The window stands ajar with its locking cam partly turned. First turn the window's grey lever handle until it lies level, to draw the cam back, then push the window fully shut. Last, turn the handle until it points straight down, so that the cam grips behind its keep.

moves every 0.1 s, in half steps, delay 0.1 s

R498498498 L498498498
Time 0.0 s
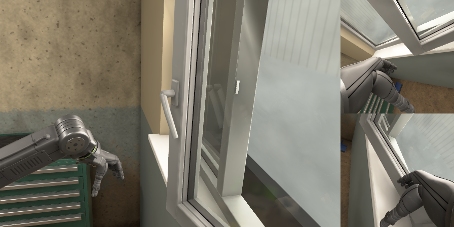C519 R538629346500600500553500585081t513490603i518589604m503590605r489590602l476588586e539602253 L463611424500600500447500415081t513510603i518411604m503410605r489410602l476412586e388600374

hold
Li501500500r500509501l500502501
R498500498 Lm501500500r500536496l502520506
Li502500500m502500500r502554473l505545497
Lr502546457l506553474
Lr502523461l504535460
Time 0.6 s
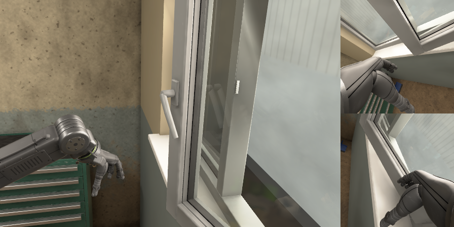C519 R538630346500600500553500585081t513490603i518589604m503590605r489590602l476588586e539602253 L463611424500600500447500415081t513510603i519411604m505410605r490455590l479444590e388600374

Lr501504478
Ll500499485
Lr500500498l500500496
L498500498r500500497l500500498
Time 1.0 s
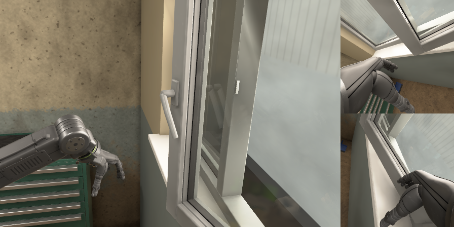C519 R538630346500600500553500585081t513490603i518589604m503590605r489590602l476588586e539602253 L463611424500600500447500415081t513511603i520411604m505411605r492467558l482467551e388600374

hold
R498500498e502492500 Lr500500498e495492503
Re504486499 L498500498e491486505
Re507478497 Le487480506
Re509474497 L496502497e485476506
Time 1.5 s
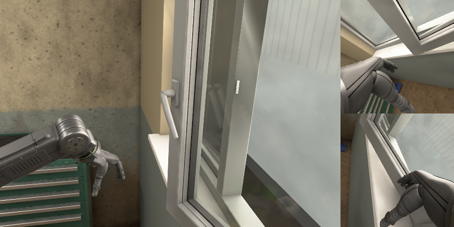C519 R538630346500600500553500585081t513490603i518589604m503590605r489590602l476588586e539601253 L463611424500600500447500415081t513511603i520411604m505411605r492467556l482467550e388599375

Re509470497 Le483472507
Re511466498 Le483468507
Re511462498 Le482466509
Re511458498 Le482462509
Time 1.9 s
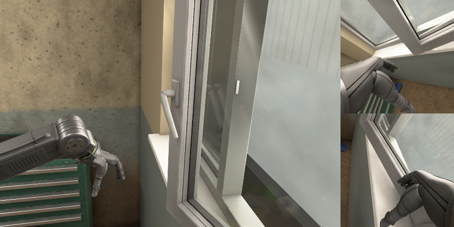C519 R538630346500600500553500585081t513490603i518589604m503590605r489590602l476588586e541595252 L462612424500600500447500415081t513511603i520411604m505410605r492467556l482467550e384593376

R498500498e512456500 Le482460509
Re512454500 Le484458510
Re512452502 Le484458510
Re510450504 Le486456510
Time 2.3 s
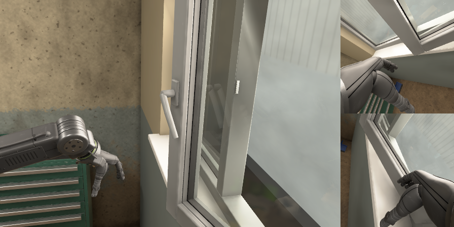C519 R538630346500600500553500585081t513490603i518589604m503590605r489590602l476588586e542588252 L462612424500600500447500415081t513511603i520411604m505411605r492467556l482467550e381587377

Re512450504 Le486456510
Re511448506 Le488456510
Re511448508 Le490456511
Re511448510 Le490456511
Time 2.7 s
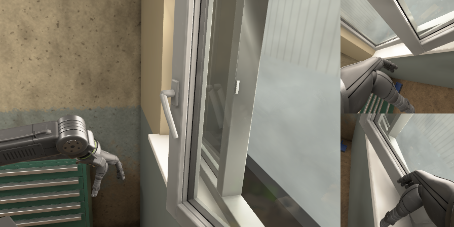C519 R538630346500600500553500585081t513490603i518589604m503590605r489590602l476588586e544581252 L462612424500600500447500415081t513511603i520411604m505411605r492467556l482467550e379580379

Re511448510 Le492456511
Re508450511 Le494458511
R498498498e508454511 L498498498e494462509
Re506460511 Le497468508
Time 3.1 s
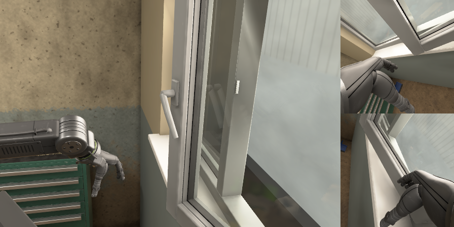C519 R538630346500600500553500585081t513490603i518589604m503590605r489590602l476588586e545573254 L462612424500600500447500415081t513511603i520411604m505411605r492467556l482467550e378573380

Re506466511 L498496498e499472508
Le499478506
R498496498
Re503486505 Le500488502
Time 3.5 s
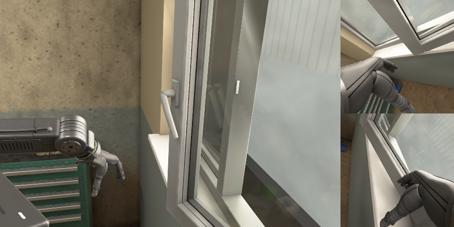C519 R538630346500600500553500585081t513490603i518589604m503590605r489590602l476588586e546568255 L463611424500600500447500415081t513511603i520411604m505411605r492467556l482467550e377569381

hold
hold
hold
hold
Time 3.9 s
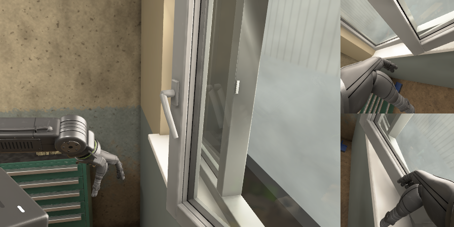C519 R538630346500600500553500585081t513490603i518589604m503590605r489590602l476588586e546567255 L462612424500600500447500415081t513511603i520411604m505411605r492467556l482467550e377568381

L483500507509502495500t500496501i500507501m500504500
L467504519518504489500t500491501i500508501m500509500
L449508528529508482500t500490501m500510500
L436510532536510477500t500494500i500505500m500505500
L434512530540512476500t500497500i500502500
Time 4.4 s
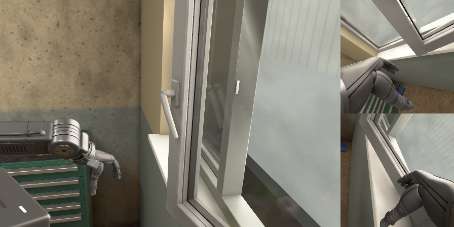C519 R539630346500600500553500585081t513490603i518589604m503590605r489590602l476588586e546567255 L458612427506599510446512417070t513502605i520419605m505419605r492467556l482467550e367574380

L437514526543512474500t500487501i500508501m500506500r500499498l501500498
L444514520545512475500t500499500i500501500m500502500r500499500l501500500
L453514513545512475500
L461512506546512477500r500500501l500500501
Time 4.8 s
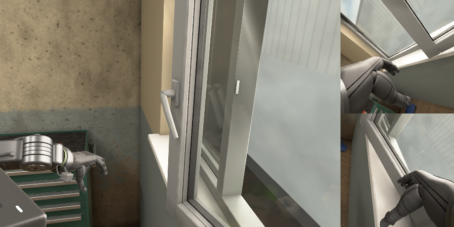C519 R538629346500600500553500585081t513490603i518589604m503590605r489590602l476588586e546567255 L449614432519594529444534425058t513494605i520424606m505423605r492466555l482467549e356586379

L468508499546512477500i500498500
L473506494546512477500
L479504491546512479500t500501500
L486500488548512479500
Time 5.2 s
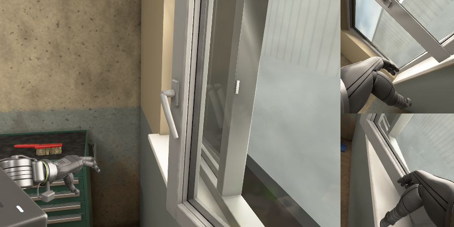C519 R538630347500600500553500585081t513490603i518589604m503590605r489590602l476588586e547567255 L444616434533581549445559440065t513499604i520421606m505422605r492466556l482467550e345609378

L493496483548512481500e487622478
L501492480547512483500e495602479
L508488477547512485500e503586482
L516484474549514485500e508574487
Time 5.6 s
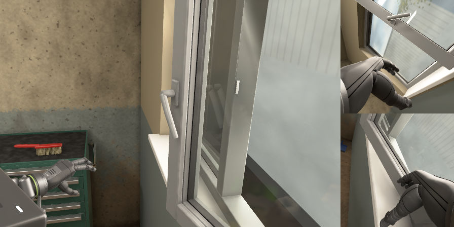C519 R538629347500600500553500585081t513490603i518589604m503590605r489590602l476588586e546567255 L443615432546559566450579464066t513500604i520421606m505422605r492466556l482467550e343633375

L525480472549514487500e513570494
L533474471548516489500e523560506
L540468468550516492500e534554516
L550462467550516492500e540548527
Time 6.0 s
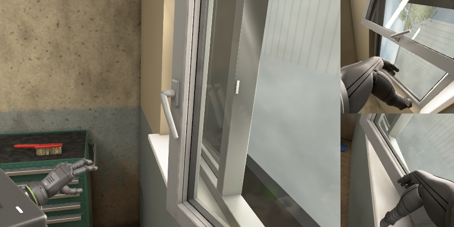C519 R538629347500600500553500585081t513490603i518589604m503590605r489590602l476588586e546567255 L447611429554537575453588490066t513500604i520421606m505422605r492466556l482467550e346643375

L558456467550516494500e549544536
L566448468549516496500
L572442469551516500500
L580436468550516502500
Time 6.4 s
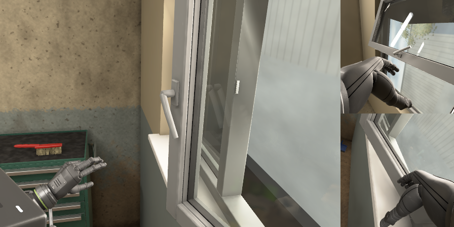C519 R538629347500600500553500585081t513490603i518589604m503590605r489590602l476588586e546567255 L456603424561515578456588518066t513500604i520421606m505422605r492466556l482467550e354649381

L586430469552516504500
L594424470550516506500
L597418473549516508500
L603412476549516510500
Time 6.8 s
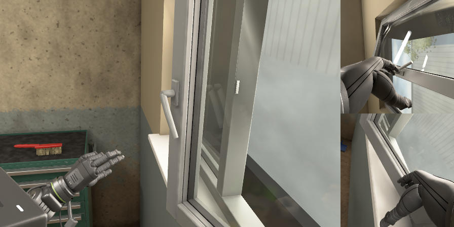C519 R538629347500600500553500585081t513490603i518589604m503590605r489590602l476588586e546567255 L471592420567495574457579544066t513500604i520421606m505422605r492466556l482467550e367646393

L605410478549514510500
L592418480543512509500
L573434485533508507500
L544456489519506505500
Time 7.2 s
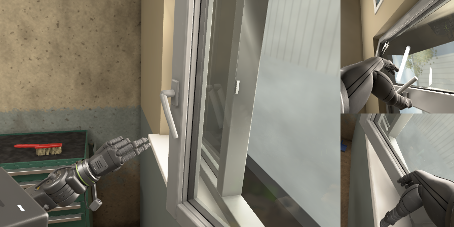C519 R538630347500600500553500585081t513490603i518589604m503590605r489590602l476588586e546567255 L487578417573481565457562566066t513500604i520421606m505422605r492466556l482467550e380635403

hold
hold
hold
L498498500
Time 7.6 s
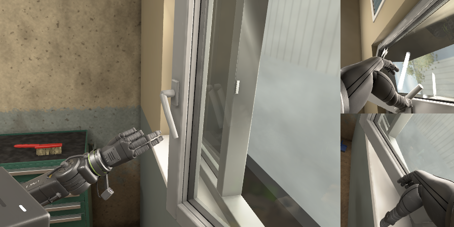C519 R538629346500600500553500585081t513490603i518589604m503590605r489590602l476588586e546567255 L491574416575479563458557570066t513500604i520421606m505422605r492466556l482467550e383631404

hold
L502498500t500497500i500502500m500503500
L514496512t500495500i500504500m500505500
L528494527502500500500t500495500m500505500
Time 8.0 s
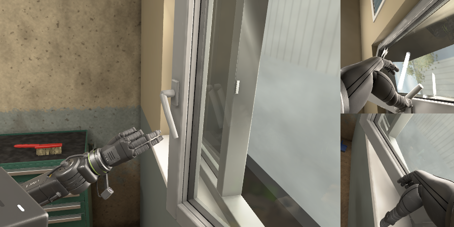C519 R538630347500600500553500585081t513490603i518589604m503590605r489590602l476588586e546567255 L491574416575479563458557570064t513499604i520422606m505423605r492466556l482467550e383631404

L546492544t500495500i500504500m500505500
L556492553t500495500i500504500m500505500
L560490554t500495500i500504500m500505500
L555488547t500495500i500504500m500505500
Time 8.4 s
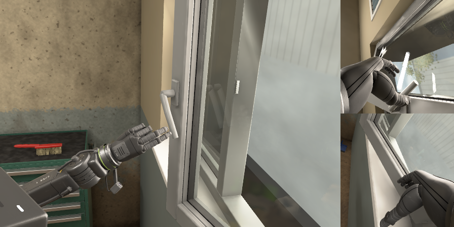C519 R538629347500600500553500585081t513490603i518589604m503590605r489590602l476588586e546567255 L499573423575478562458557571052t513493604i520427606m505429605r492466556l482467550e392631406

L543488535t500495500i500504500m500505500
L531488523t500495500i500504500m500505500
L520492515i500504500m500505500
L513492510t500496500i500505500m500505500
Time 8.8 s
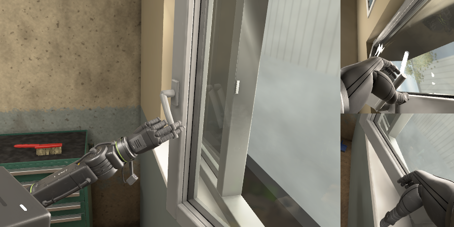C519 R538630346500600500553500585081t513490603i518589604m503590605r489590602l476588586e546567255 L506572429575478562458557571041t513487604i520432606m505435605r492466556l482467550e399629407

L509496507t500496500i500505500m500505500
L505496505t500496500i500505500m500505500
Lt500496500i500506500m500505500
L500498500t500496500i500506500m500505500
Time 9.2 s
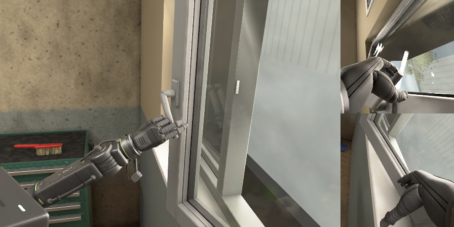C519 R538629346500600500553500585081t513490603i518589604m503590605r489590602l476588586e546567255 L508571431575478562458557571033t513484604i520437606m505440605r492466556l482467550e400628408

Lt500496500i500506500m500505500
Lt500496500i500506500m500505500
Lt500496500i500506500m500505500
Lt500496500i500506500m500505500
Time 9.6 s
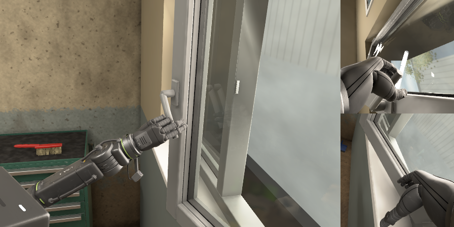C519 R538629346500600500553500585081t513490603i518589604m503590605r489590602l476588586e546567255 L508571431575478563458557571020t513479605i520445606m505447605r492466556l482467550e401628408

Lt500496500i500506500m500505500
Lt500495500i500506500m500505500
L497498495t499495500i500507500m500505500
L495498495t499495500i500507500m500505500
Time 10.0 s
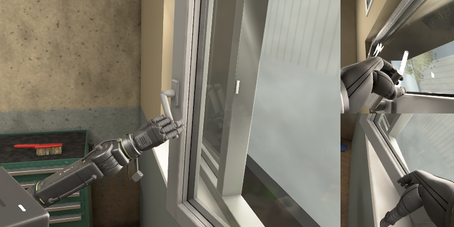C519 R538630346500600500553500585081t513490603i518589604m503590605r489590602l476588586e546567255 L508571431575478563458557571009t513474605i520452606m505453606r492466556l482467550e401628408

Lt500495500i500506499m500505500
Lt500495500
L496498497t500495500i500503499
Lt500495500
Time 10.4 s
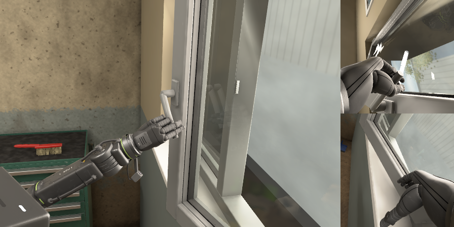C519 R539630346500600500553500585081t513490603i518589604m503590605r489590602l476588586e546567255 L508571431575478563457557570000t513469605i520457606m505458606r492466556l482467550e400628408

Lt501492497i498505498m500504498r500500499
Lt503478489i496513494m499511493r500500497l500500498
L499496494496500497500t505466479i494520490m498517488
L502492490491500494500t505466477i494520489m498516488l501500498
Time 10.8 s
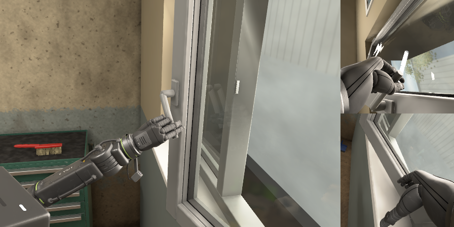C519 R538630347500600500553500585081t513490603i518589604m503590605r489590602l476588586e546567255 L508571431575478563457557570000t514464603i521459605m505462604r492466554l482467549e401628408

L509484483481500489500t504470480i493518490m499512491r500500498l501500498
L512472474472500483500t504472482i493520489m499507496r500500498
L518462464467500479500m499506496r500500498l500500498
L521452455463500476500t505470481i495516491m499506496r500500498l500500498
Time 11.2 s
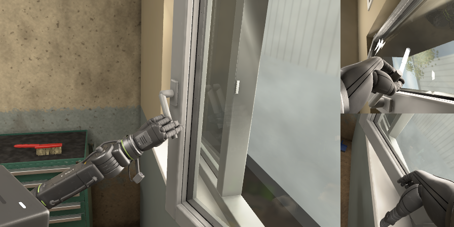C519 R538630348500600500553500585081t513490603i518589604m503590605r489590602l476588586e546567255 L508571431574480565460564565000t513462602i519460604m504469599r492466552l483467547e403631407

L522444449461500476500t505469480r500499498
L524438441461502476500r500499498l500499498
L519436442459502475500e575502490
L514438448459500477500r500499499e573500487
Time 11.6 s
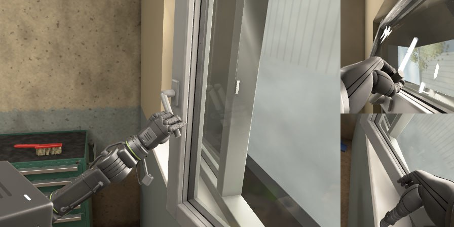C519 R538630348500600499553501585081t513490603i518589604m503590605r489590602l476588586e547568253 L511566429571485568471583548000t513464602i519462604m504471598r492465548l482467545e416637406

R498498486 L507440459459500477500l500499499e573496485
L504440464459498477500e576496482
L503440468459500475500l500499499e576492480
L502440472459500475500e574482479
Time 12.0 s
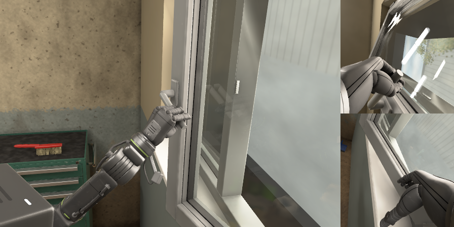C519 R538630347500600500553500585081t513490603i518589604m503590605r489590602l476588586e546567254 L513560425570491571483594529000t512463602i519463604m504472598r492464547l482465543e427639403

R500498490 L500442474461500478500e559470485
L498444477465498480500e546458491
R500498490 L495450479470498483500t505474486i497510494m500500499r499499498l500499499e529454498
L495456481476498488500t503482492i498505497m500497502l500499498e518458501
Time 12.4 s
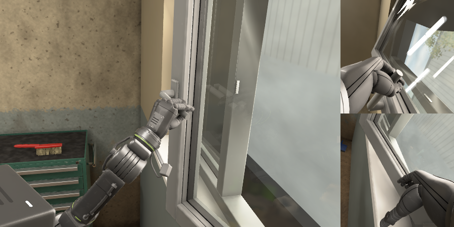C519 R538630347500600500553500585081t513490603i518589604m503590605r489590602l476588586e546567254 L514554424569497572495599509000t512463602i519463603m504472598r492464547l482465543e435636401

L493464483483500491500t501490496i500501499m500493504e510462504
Lt500499500i502498501m500490507r500499498l500499499
Lt499501501i502498501m501488507r500500501l500501501
Li501498501r500501503l501501502
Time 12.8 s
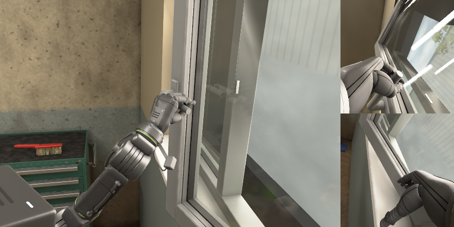C519 R538630347500600500553500585081t513490603i518589604m503590605r489590602l476588586e546567254 L513552424569499572501600501000t513468603i520460605m504469599r491463545l481464541e435633401

Lm500494503r500502504l501502503
Lt503475491i498506497m499505497r500502504l501501503
L497488493t507460482i495514493m498513492r500501502
Lt509454475i494516491m499515489r500499500l501500500
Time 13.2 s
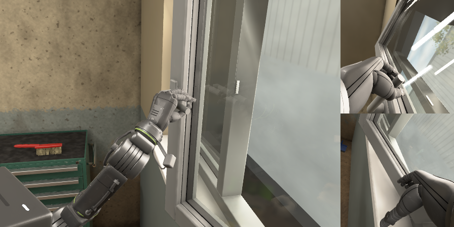C519 R538630347500600500553500585081t513490603i518589604m503590605r489590602l476588586e546567255 L513551423569499572501600500000t509475604i520462604m503463603r491465549l482466544e435632401

Lt508460477m499511492r500499498l500500499
L496480489t506468484i499505497m498507495l500500498
L498476489t504476490i500500499m499503498r500499498e499474504
L507474497500504502500t503484495i502496502m499499501r500499498l500499498e495464507
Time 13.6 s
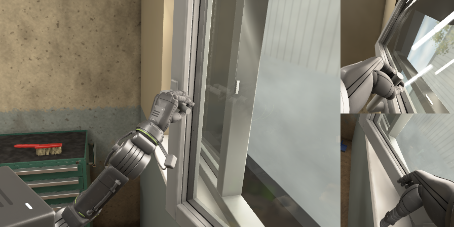C519 R539630347500600500553500585081t513490603i518589604m503590605r489590602l476588586e546567254 L514551424569499572501600501000t510471603i517467601m505465602r492464548l482466543e435632401

L523476508497510504500t503492499i503493504m499494503r500499498e493456509
L543482521495518507500t502492499i503493504r500500499
L562490532492526513500t503482496i500499500m499498500r500501502l501501502
L577498539491532517500t505463487i497509495m499508495r500501503
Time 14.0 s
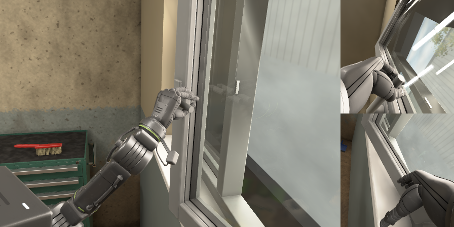C519 R538629347500600500553500585081t513490603i518589604m503590605r489590602l476588586e546567254 L518549426573500568500600501010t510482605i520459605m504461604r492464546l481465542e435627402

L581504537491536519500t508450476i495516491m499515490
L582506535489538519500t508452475m498513491r499500500
R497498493 L578504529491538519500t507462480i498506497m498508495r500499498l500499499
L569502523492534515500t505471487i499503498m498505497l500499498
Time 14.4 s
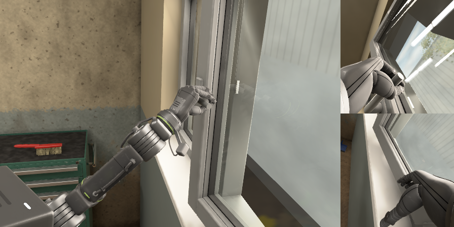C519 R539630347500600500553500585081t513490603i518589604m503590605r489590602l476588586e546567255 L532552433585509552491600498000t511470603i517467602m505465601r491464548l482466544e436618402

L558500517494526511500t503480492i501500500m499501499r500499498
L545498511494520509500t504477489i500502498m499503497l500499499
L535498508495514507500t504474488i500503498m498504497
L526498504497510506500t505471485i498505497m499506496r500501500
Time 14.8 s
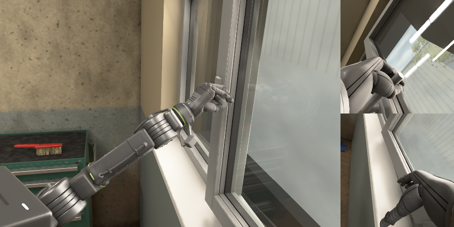C519 R538630347500600500553500585081t513490603i518589604m503590605r489590602l476588586e546567255 L542552436591515539485599497000t511470603i518465602m504464602r491463546l482464542e438607400

L518498503i498504497l500500501
L514498500498502502500t505467481i498506496m497507494
L511498498t506465477i497507495m497509493
L511498498i498508494m497508493
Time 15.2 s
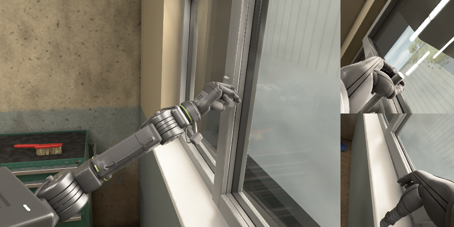C519 R539630347500600500553500585081t513490603i518589604m503590605r489590602l476588586e546567255 L546552438592516536484599497000t511469603i517464602m505464601r491463546l481464543e441604398

L511498496i500509494
L509498495t506466478
Lt506467478i500507495m496507494
Lr500500501
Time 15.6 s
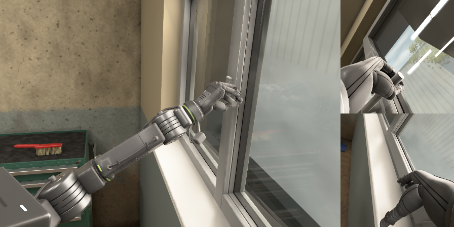C519 R538630347500600500553500585081t513490603i518589604m503590605r489590602l476588586e546567255 L547552438592516537484599497000t511469602i517465601m505465601r491463545l481464543e443603396

Lt505467479m496506495
Lt505468479i501506496
L505500495i501505496m496505495
Lt505469479
Li502504497m496505496
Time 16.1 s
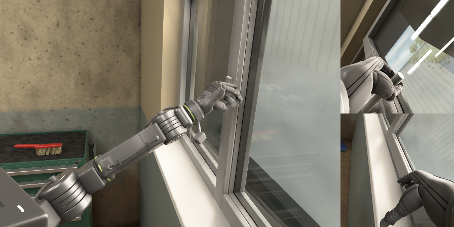C519 R538630347500600500553500585081t513490603i518589604m503590605r489590602l476588586e546567255 L547552438592516537484599497000t511470601i516466600m505465600r492464545l481464543e443603396

Li501503497m496505496
Lt505469480
hold
hold
Lm497505497
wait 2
Li501502498
hold
Lt505470481i500503498
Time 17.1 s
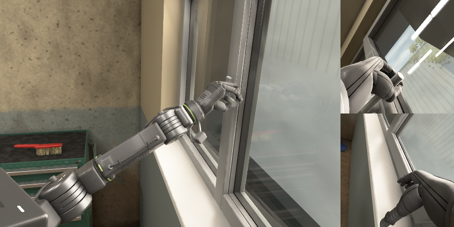C519 R538630346500600500553500585081t513490603i518589604m503590605r489590602l476588586e546567255 L547552438592516537484599497000t511469600i517465599m505464600r492464544l481464543e443603396

Li500503499m497504496
Li500502500
hold
hold
Lt505472482i499503498m497505497
hold
hold
hold
hold
hold
hold
hold
hold
Lt505472481
hold
hold
Lt505472482
hold
Lt506472482
hold
hold
hold
Lt505472482
hold
hold
hold
Li499503499
hold
hold
Li499504498
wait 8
Lm497504498
hold
Lt506472482
hold
hold
hold
hold
hold
hold
Lt505472481
hold
Lt505472482
hold
hold
hold
Lt504472482
hold
hold
hold
hold
hold
Lt505472482
hold
hold
hold
hold
hold
hold
Lt504472482
Lm497503498
hold
hold
hold
hold
hold
Lt505472482
hold
hold
hold
hold
hold
Lt504472482
hold
hold
hold
hold
hold
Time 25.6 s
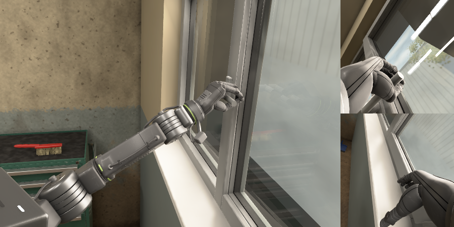C519 R538630347500600500553500585081t513490603i518589604m503590605r489590602l476588586e546567255 L547552438591516538484599497000t513468599i520463601m504466599r492464544l481464543e443603396

Lt505472482
hold
hold
hold
hold
hold
Lt504472482
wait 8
Lt505472482
hold
hold
hold
hold
hold
hold
Lt504472482
hold
hold
hold
hold
Lm497503498
hold
hold
hold
hold
hold
hold
hold
Lt503472482
hold
hold
Lt504472482i499504499
hold
Li499504498
hold
L507510495501504504500
L512524500509504509500
L515538504520502515500
L517554511529502519500t504473482
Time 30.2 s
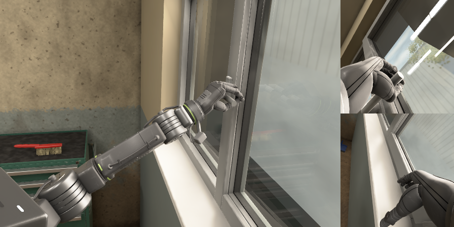C519 R538629346500600500553500585081t513490603i518589604m503590605r489590602l476588586e546567255 L547552438591516538482598501000t513467599i520463601m504466599r492464545l481464543e443600396

L519564519537500522500
L522568526539500522500t503480486i498505498m498502499
L527568533541498523500t502482489i497508497m498502500
L529568535543498523500t502482489i494512495m497503499
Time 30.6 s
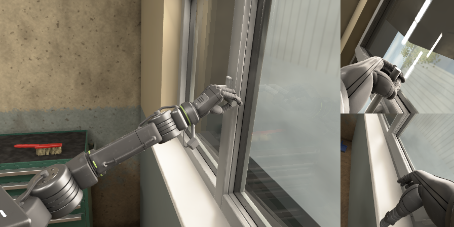C519 R536629345500600500553499585081t513490603i518589604m503590605r489590602l476588586e546567255 L546556438589518542472594521000t515457595i523458603m504467598r491462547l481464543e441597395

L527568537545496523500t502482490i494514494m497504498
L526566541545496523500t502481489i493515493m498505497
L525568545543494523500t502481489i498522489
L524570550541492525500t502480488i499523489m498505497
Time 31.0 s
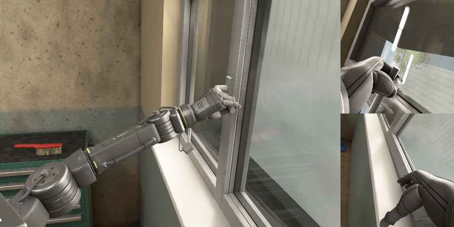C519 R536629344500600501553499585081t513490603i518589604m503590605r489590602l476588586e547567256 L545561440586517548461582542000t515456596i517453606m504467599r491463547l481464543e442596394

L520572554540488527500m498506497
L515570557540486529500t502480488i496524489
L509568560540486527500t502479487m499507496
L500564561541486525500
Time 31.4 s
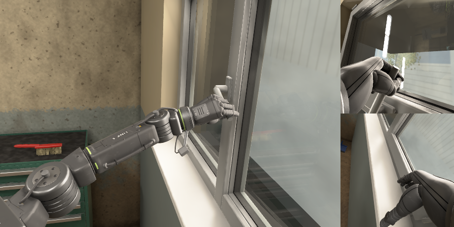C519 R537629344500600501553499585081t513490603i518589604m503590605r489590602l476588586e547567256 L544565442581516556449567554000t515456598i520453606m504467599r492463546l481464543e442595394

L492560562543486523500i494524488
L484556564545488521500t503479486
L479552566548488520500t503479486i494525488m499506496
R500502514 L475548567548490518500
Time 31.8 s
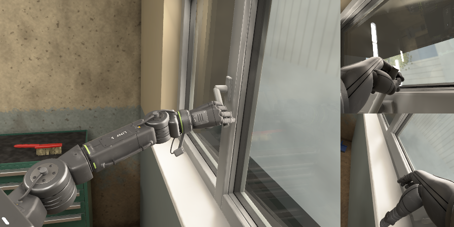C519 R538629344500600501553500585081t513490603i518589604m503590605r489590602l476588586e546567256 L543570447574510566437544564000t515455598i521453606m504469599r491463546l481464543e437595397

L471544568548490516500
L470542572548490516500
R494500515 L470538574550486514500
L472534575548484514500
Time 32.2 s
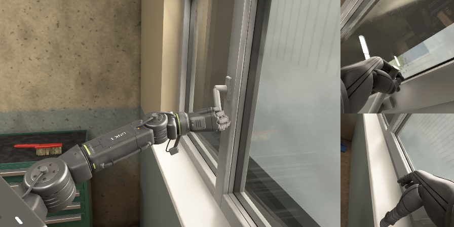C519 R539629344500600501553500585081t513490603i518589604m503590605r489590602l476588586e546566256 L541573452570499571431521569000t515454598i521452607m504469599r491463546l481464543e435596398

L472530577548480514500
L470526576547478511500
L470522574545478511500
L471520570541478509500m499507495
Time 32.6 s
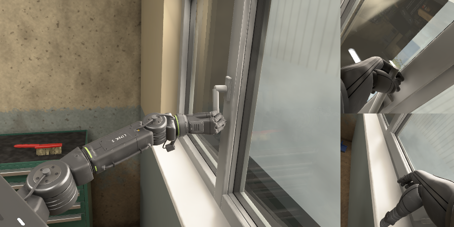C519 R539629344500600501553500585081t513490603i518589604m503590605r489590602l476588586e546566257 L539574458564485576424500564000t515454598i521452607m504469599r491463546l481464543e436598398

L471518566535482508500
L474516561530486505500
L475516557524490504500
L475516553517492505500
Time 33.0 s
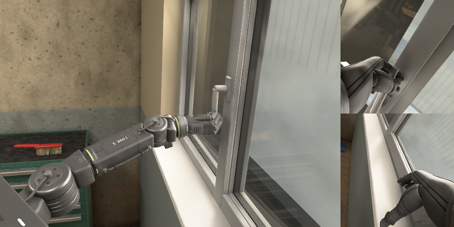C519 R539629344500600501553500585081t513490603i518589604m503590605r489590602l476588586e546566257 L538574462558474577419487557000t515454598i521452607m504469599r492463546l481464543e437599398

L476516549514494504500
hold
hold
hold
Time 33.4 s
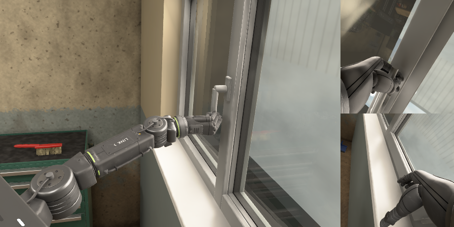C519 R539629344500600501553500585081t513490603i518589604m503590605r489590602l476588586e546566257 L538574464557469576418482554000t515454598i521452607m504469599r492463546l481464543e438600398

hold
L485512532t502484490i495520492m499505497
L488510524t501494497i498507498m500502499
L493508517t500501500i500499500m500499500
L494506511t500501500
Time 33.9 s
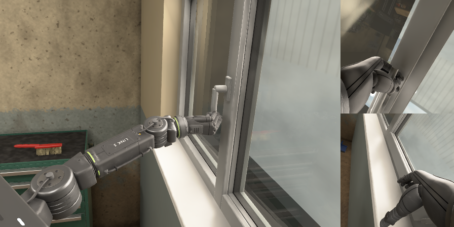C519 R539629345500600500553500585081t513490603i518589604m503590605r489590602l476588586e546566257 L537574464556469576417481553000t515454599i521451607m504468600r492463546l481464543e437600398

L497504508t499502500i500500499m500498499
R499500506 L499502504t499502500i499500499m500498499
R500500502 L502502500t498508502i499496499m500493501r500501501l500501501
L503502496t498519505i499491499m501480505r500501503l501502502
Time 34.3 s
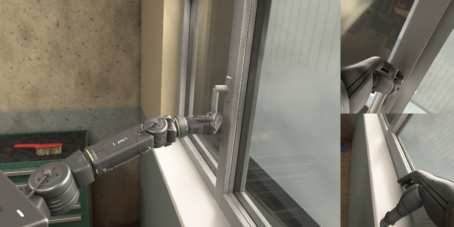C519 R538629346500600500553500585081t513490603i518589604m503590605r489590602l476588586e546567256 L537574464556468577417481553000t515455598i521449607m504466599r491463546l481464543e437599398

L496504489t498527506i499487499m501477506r500502506l500501503
L487508480t498530504i500485499m501472504r500503509l501502505
L469512465t499527502i500484500m500477502r500501506l500500503
L449514449t499524501i500479500m500477501l500500502
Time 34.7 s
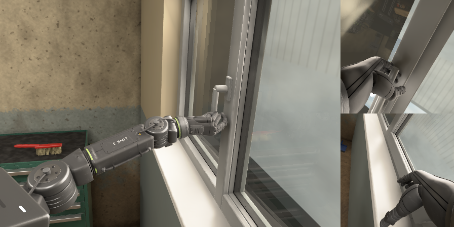C519 R539630347500600500553500585081t513490603i518589604m503590605r489590602l476588586e546567255 L538574463556469577417481553026t513479604i520438605m505444604r492465552l481466546e435598399

L421518439t500516500i500481499m500484501r500500501l500500501
L393520434t500508499i500492499m500490500
L373518435i500499500l501501502
L367514443i500503501
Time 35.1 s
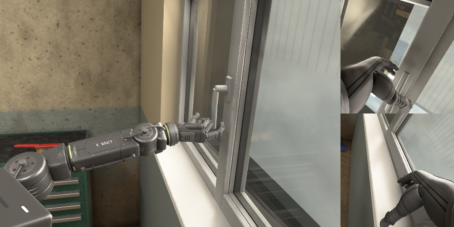C519 R539630346500600500553500585081t513490603i518589604m503590605r489590602l476588586e546567255 L529577454556468577417481553071t513502605i520416605m505421606r492466555l482467548e417595403

L382510455i500502500
L406506467
L440504480
hold
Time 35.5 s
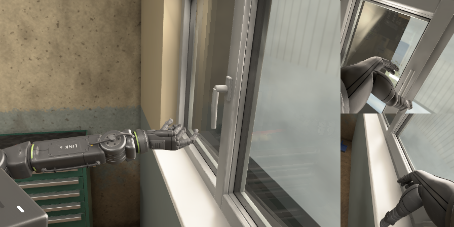C519 R538629346500600500553500585081t513490603i518589604m503590605r489590602l476588586e546567255 L508579446556468577417481553070t513502604i520420605m505419605r492466555l482467550e393593402

hold
hold
L496498497
hold
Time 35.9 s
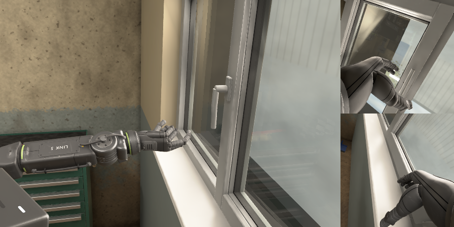C519 R538630347500600500553500585081t513490603i518589604m503590605r489590602l476588586e546567255 L506579446556469577417481553070t513502604i520420605m505419605r492466555l482467550e391593402

hold
hold
hold
hold
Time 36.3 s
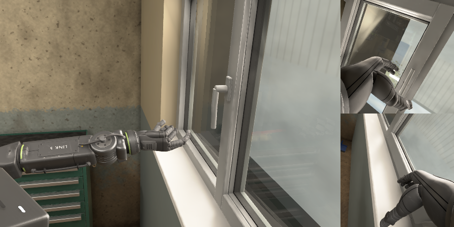C519 R538629346500600500553500585081t513490603i518589604m503590605r489590602l476588586e546567255 L506579446556469577417481553070t513502604i520420605m505419605r492466555l482467550e391593402

hold
hold
hold
hold
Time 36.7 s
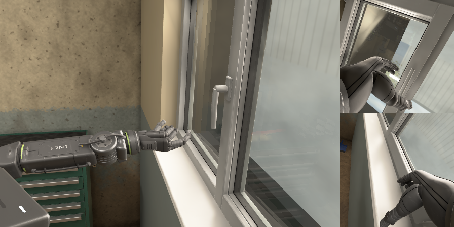C519 R538630347500600500553500585081t513490603i518589604m503590605r489590602l476588586e546567255 L506579446556469577417481553070t513502604i520420605m505419605r492466555l482467550e391593402

hold
hold
hold
hold
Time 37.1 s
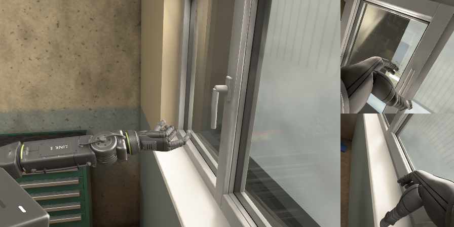C519 R538630347500600500553500585081t513490603i518589604m503590605r489590602l476588586e546567255 L506579446556469577417481553070t513502604i520420605m505419605r492466555l482467550e391593402

done
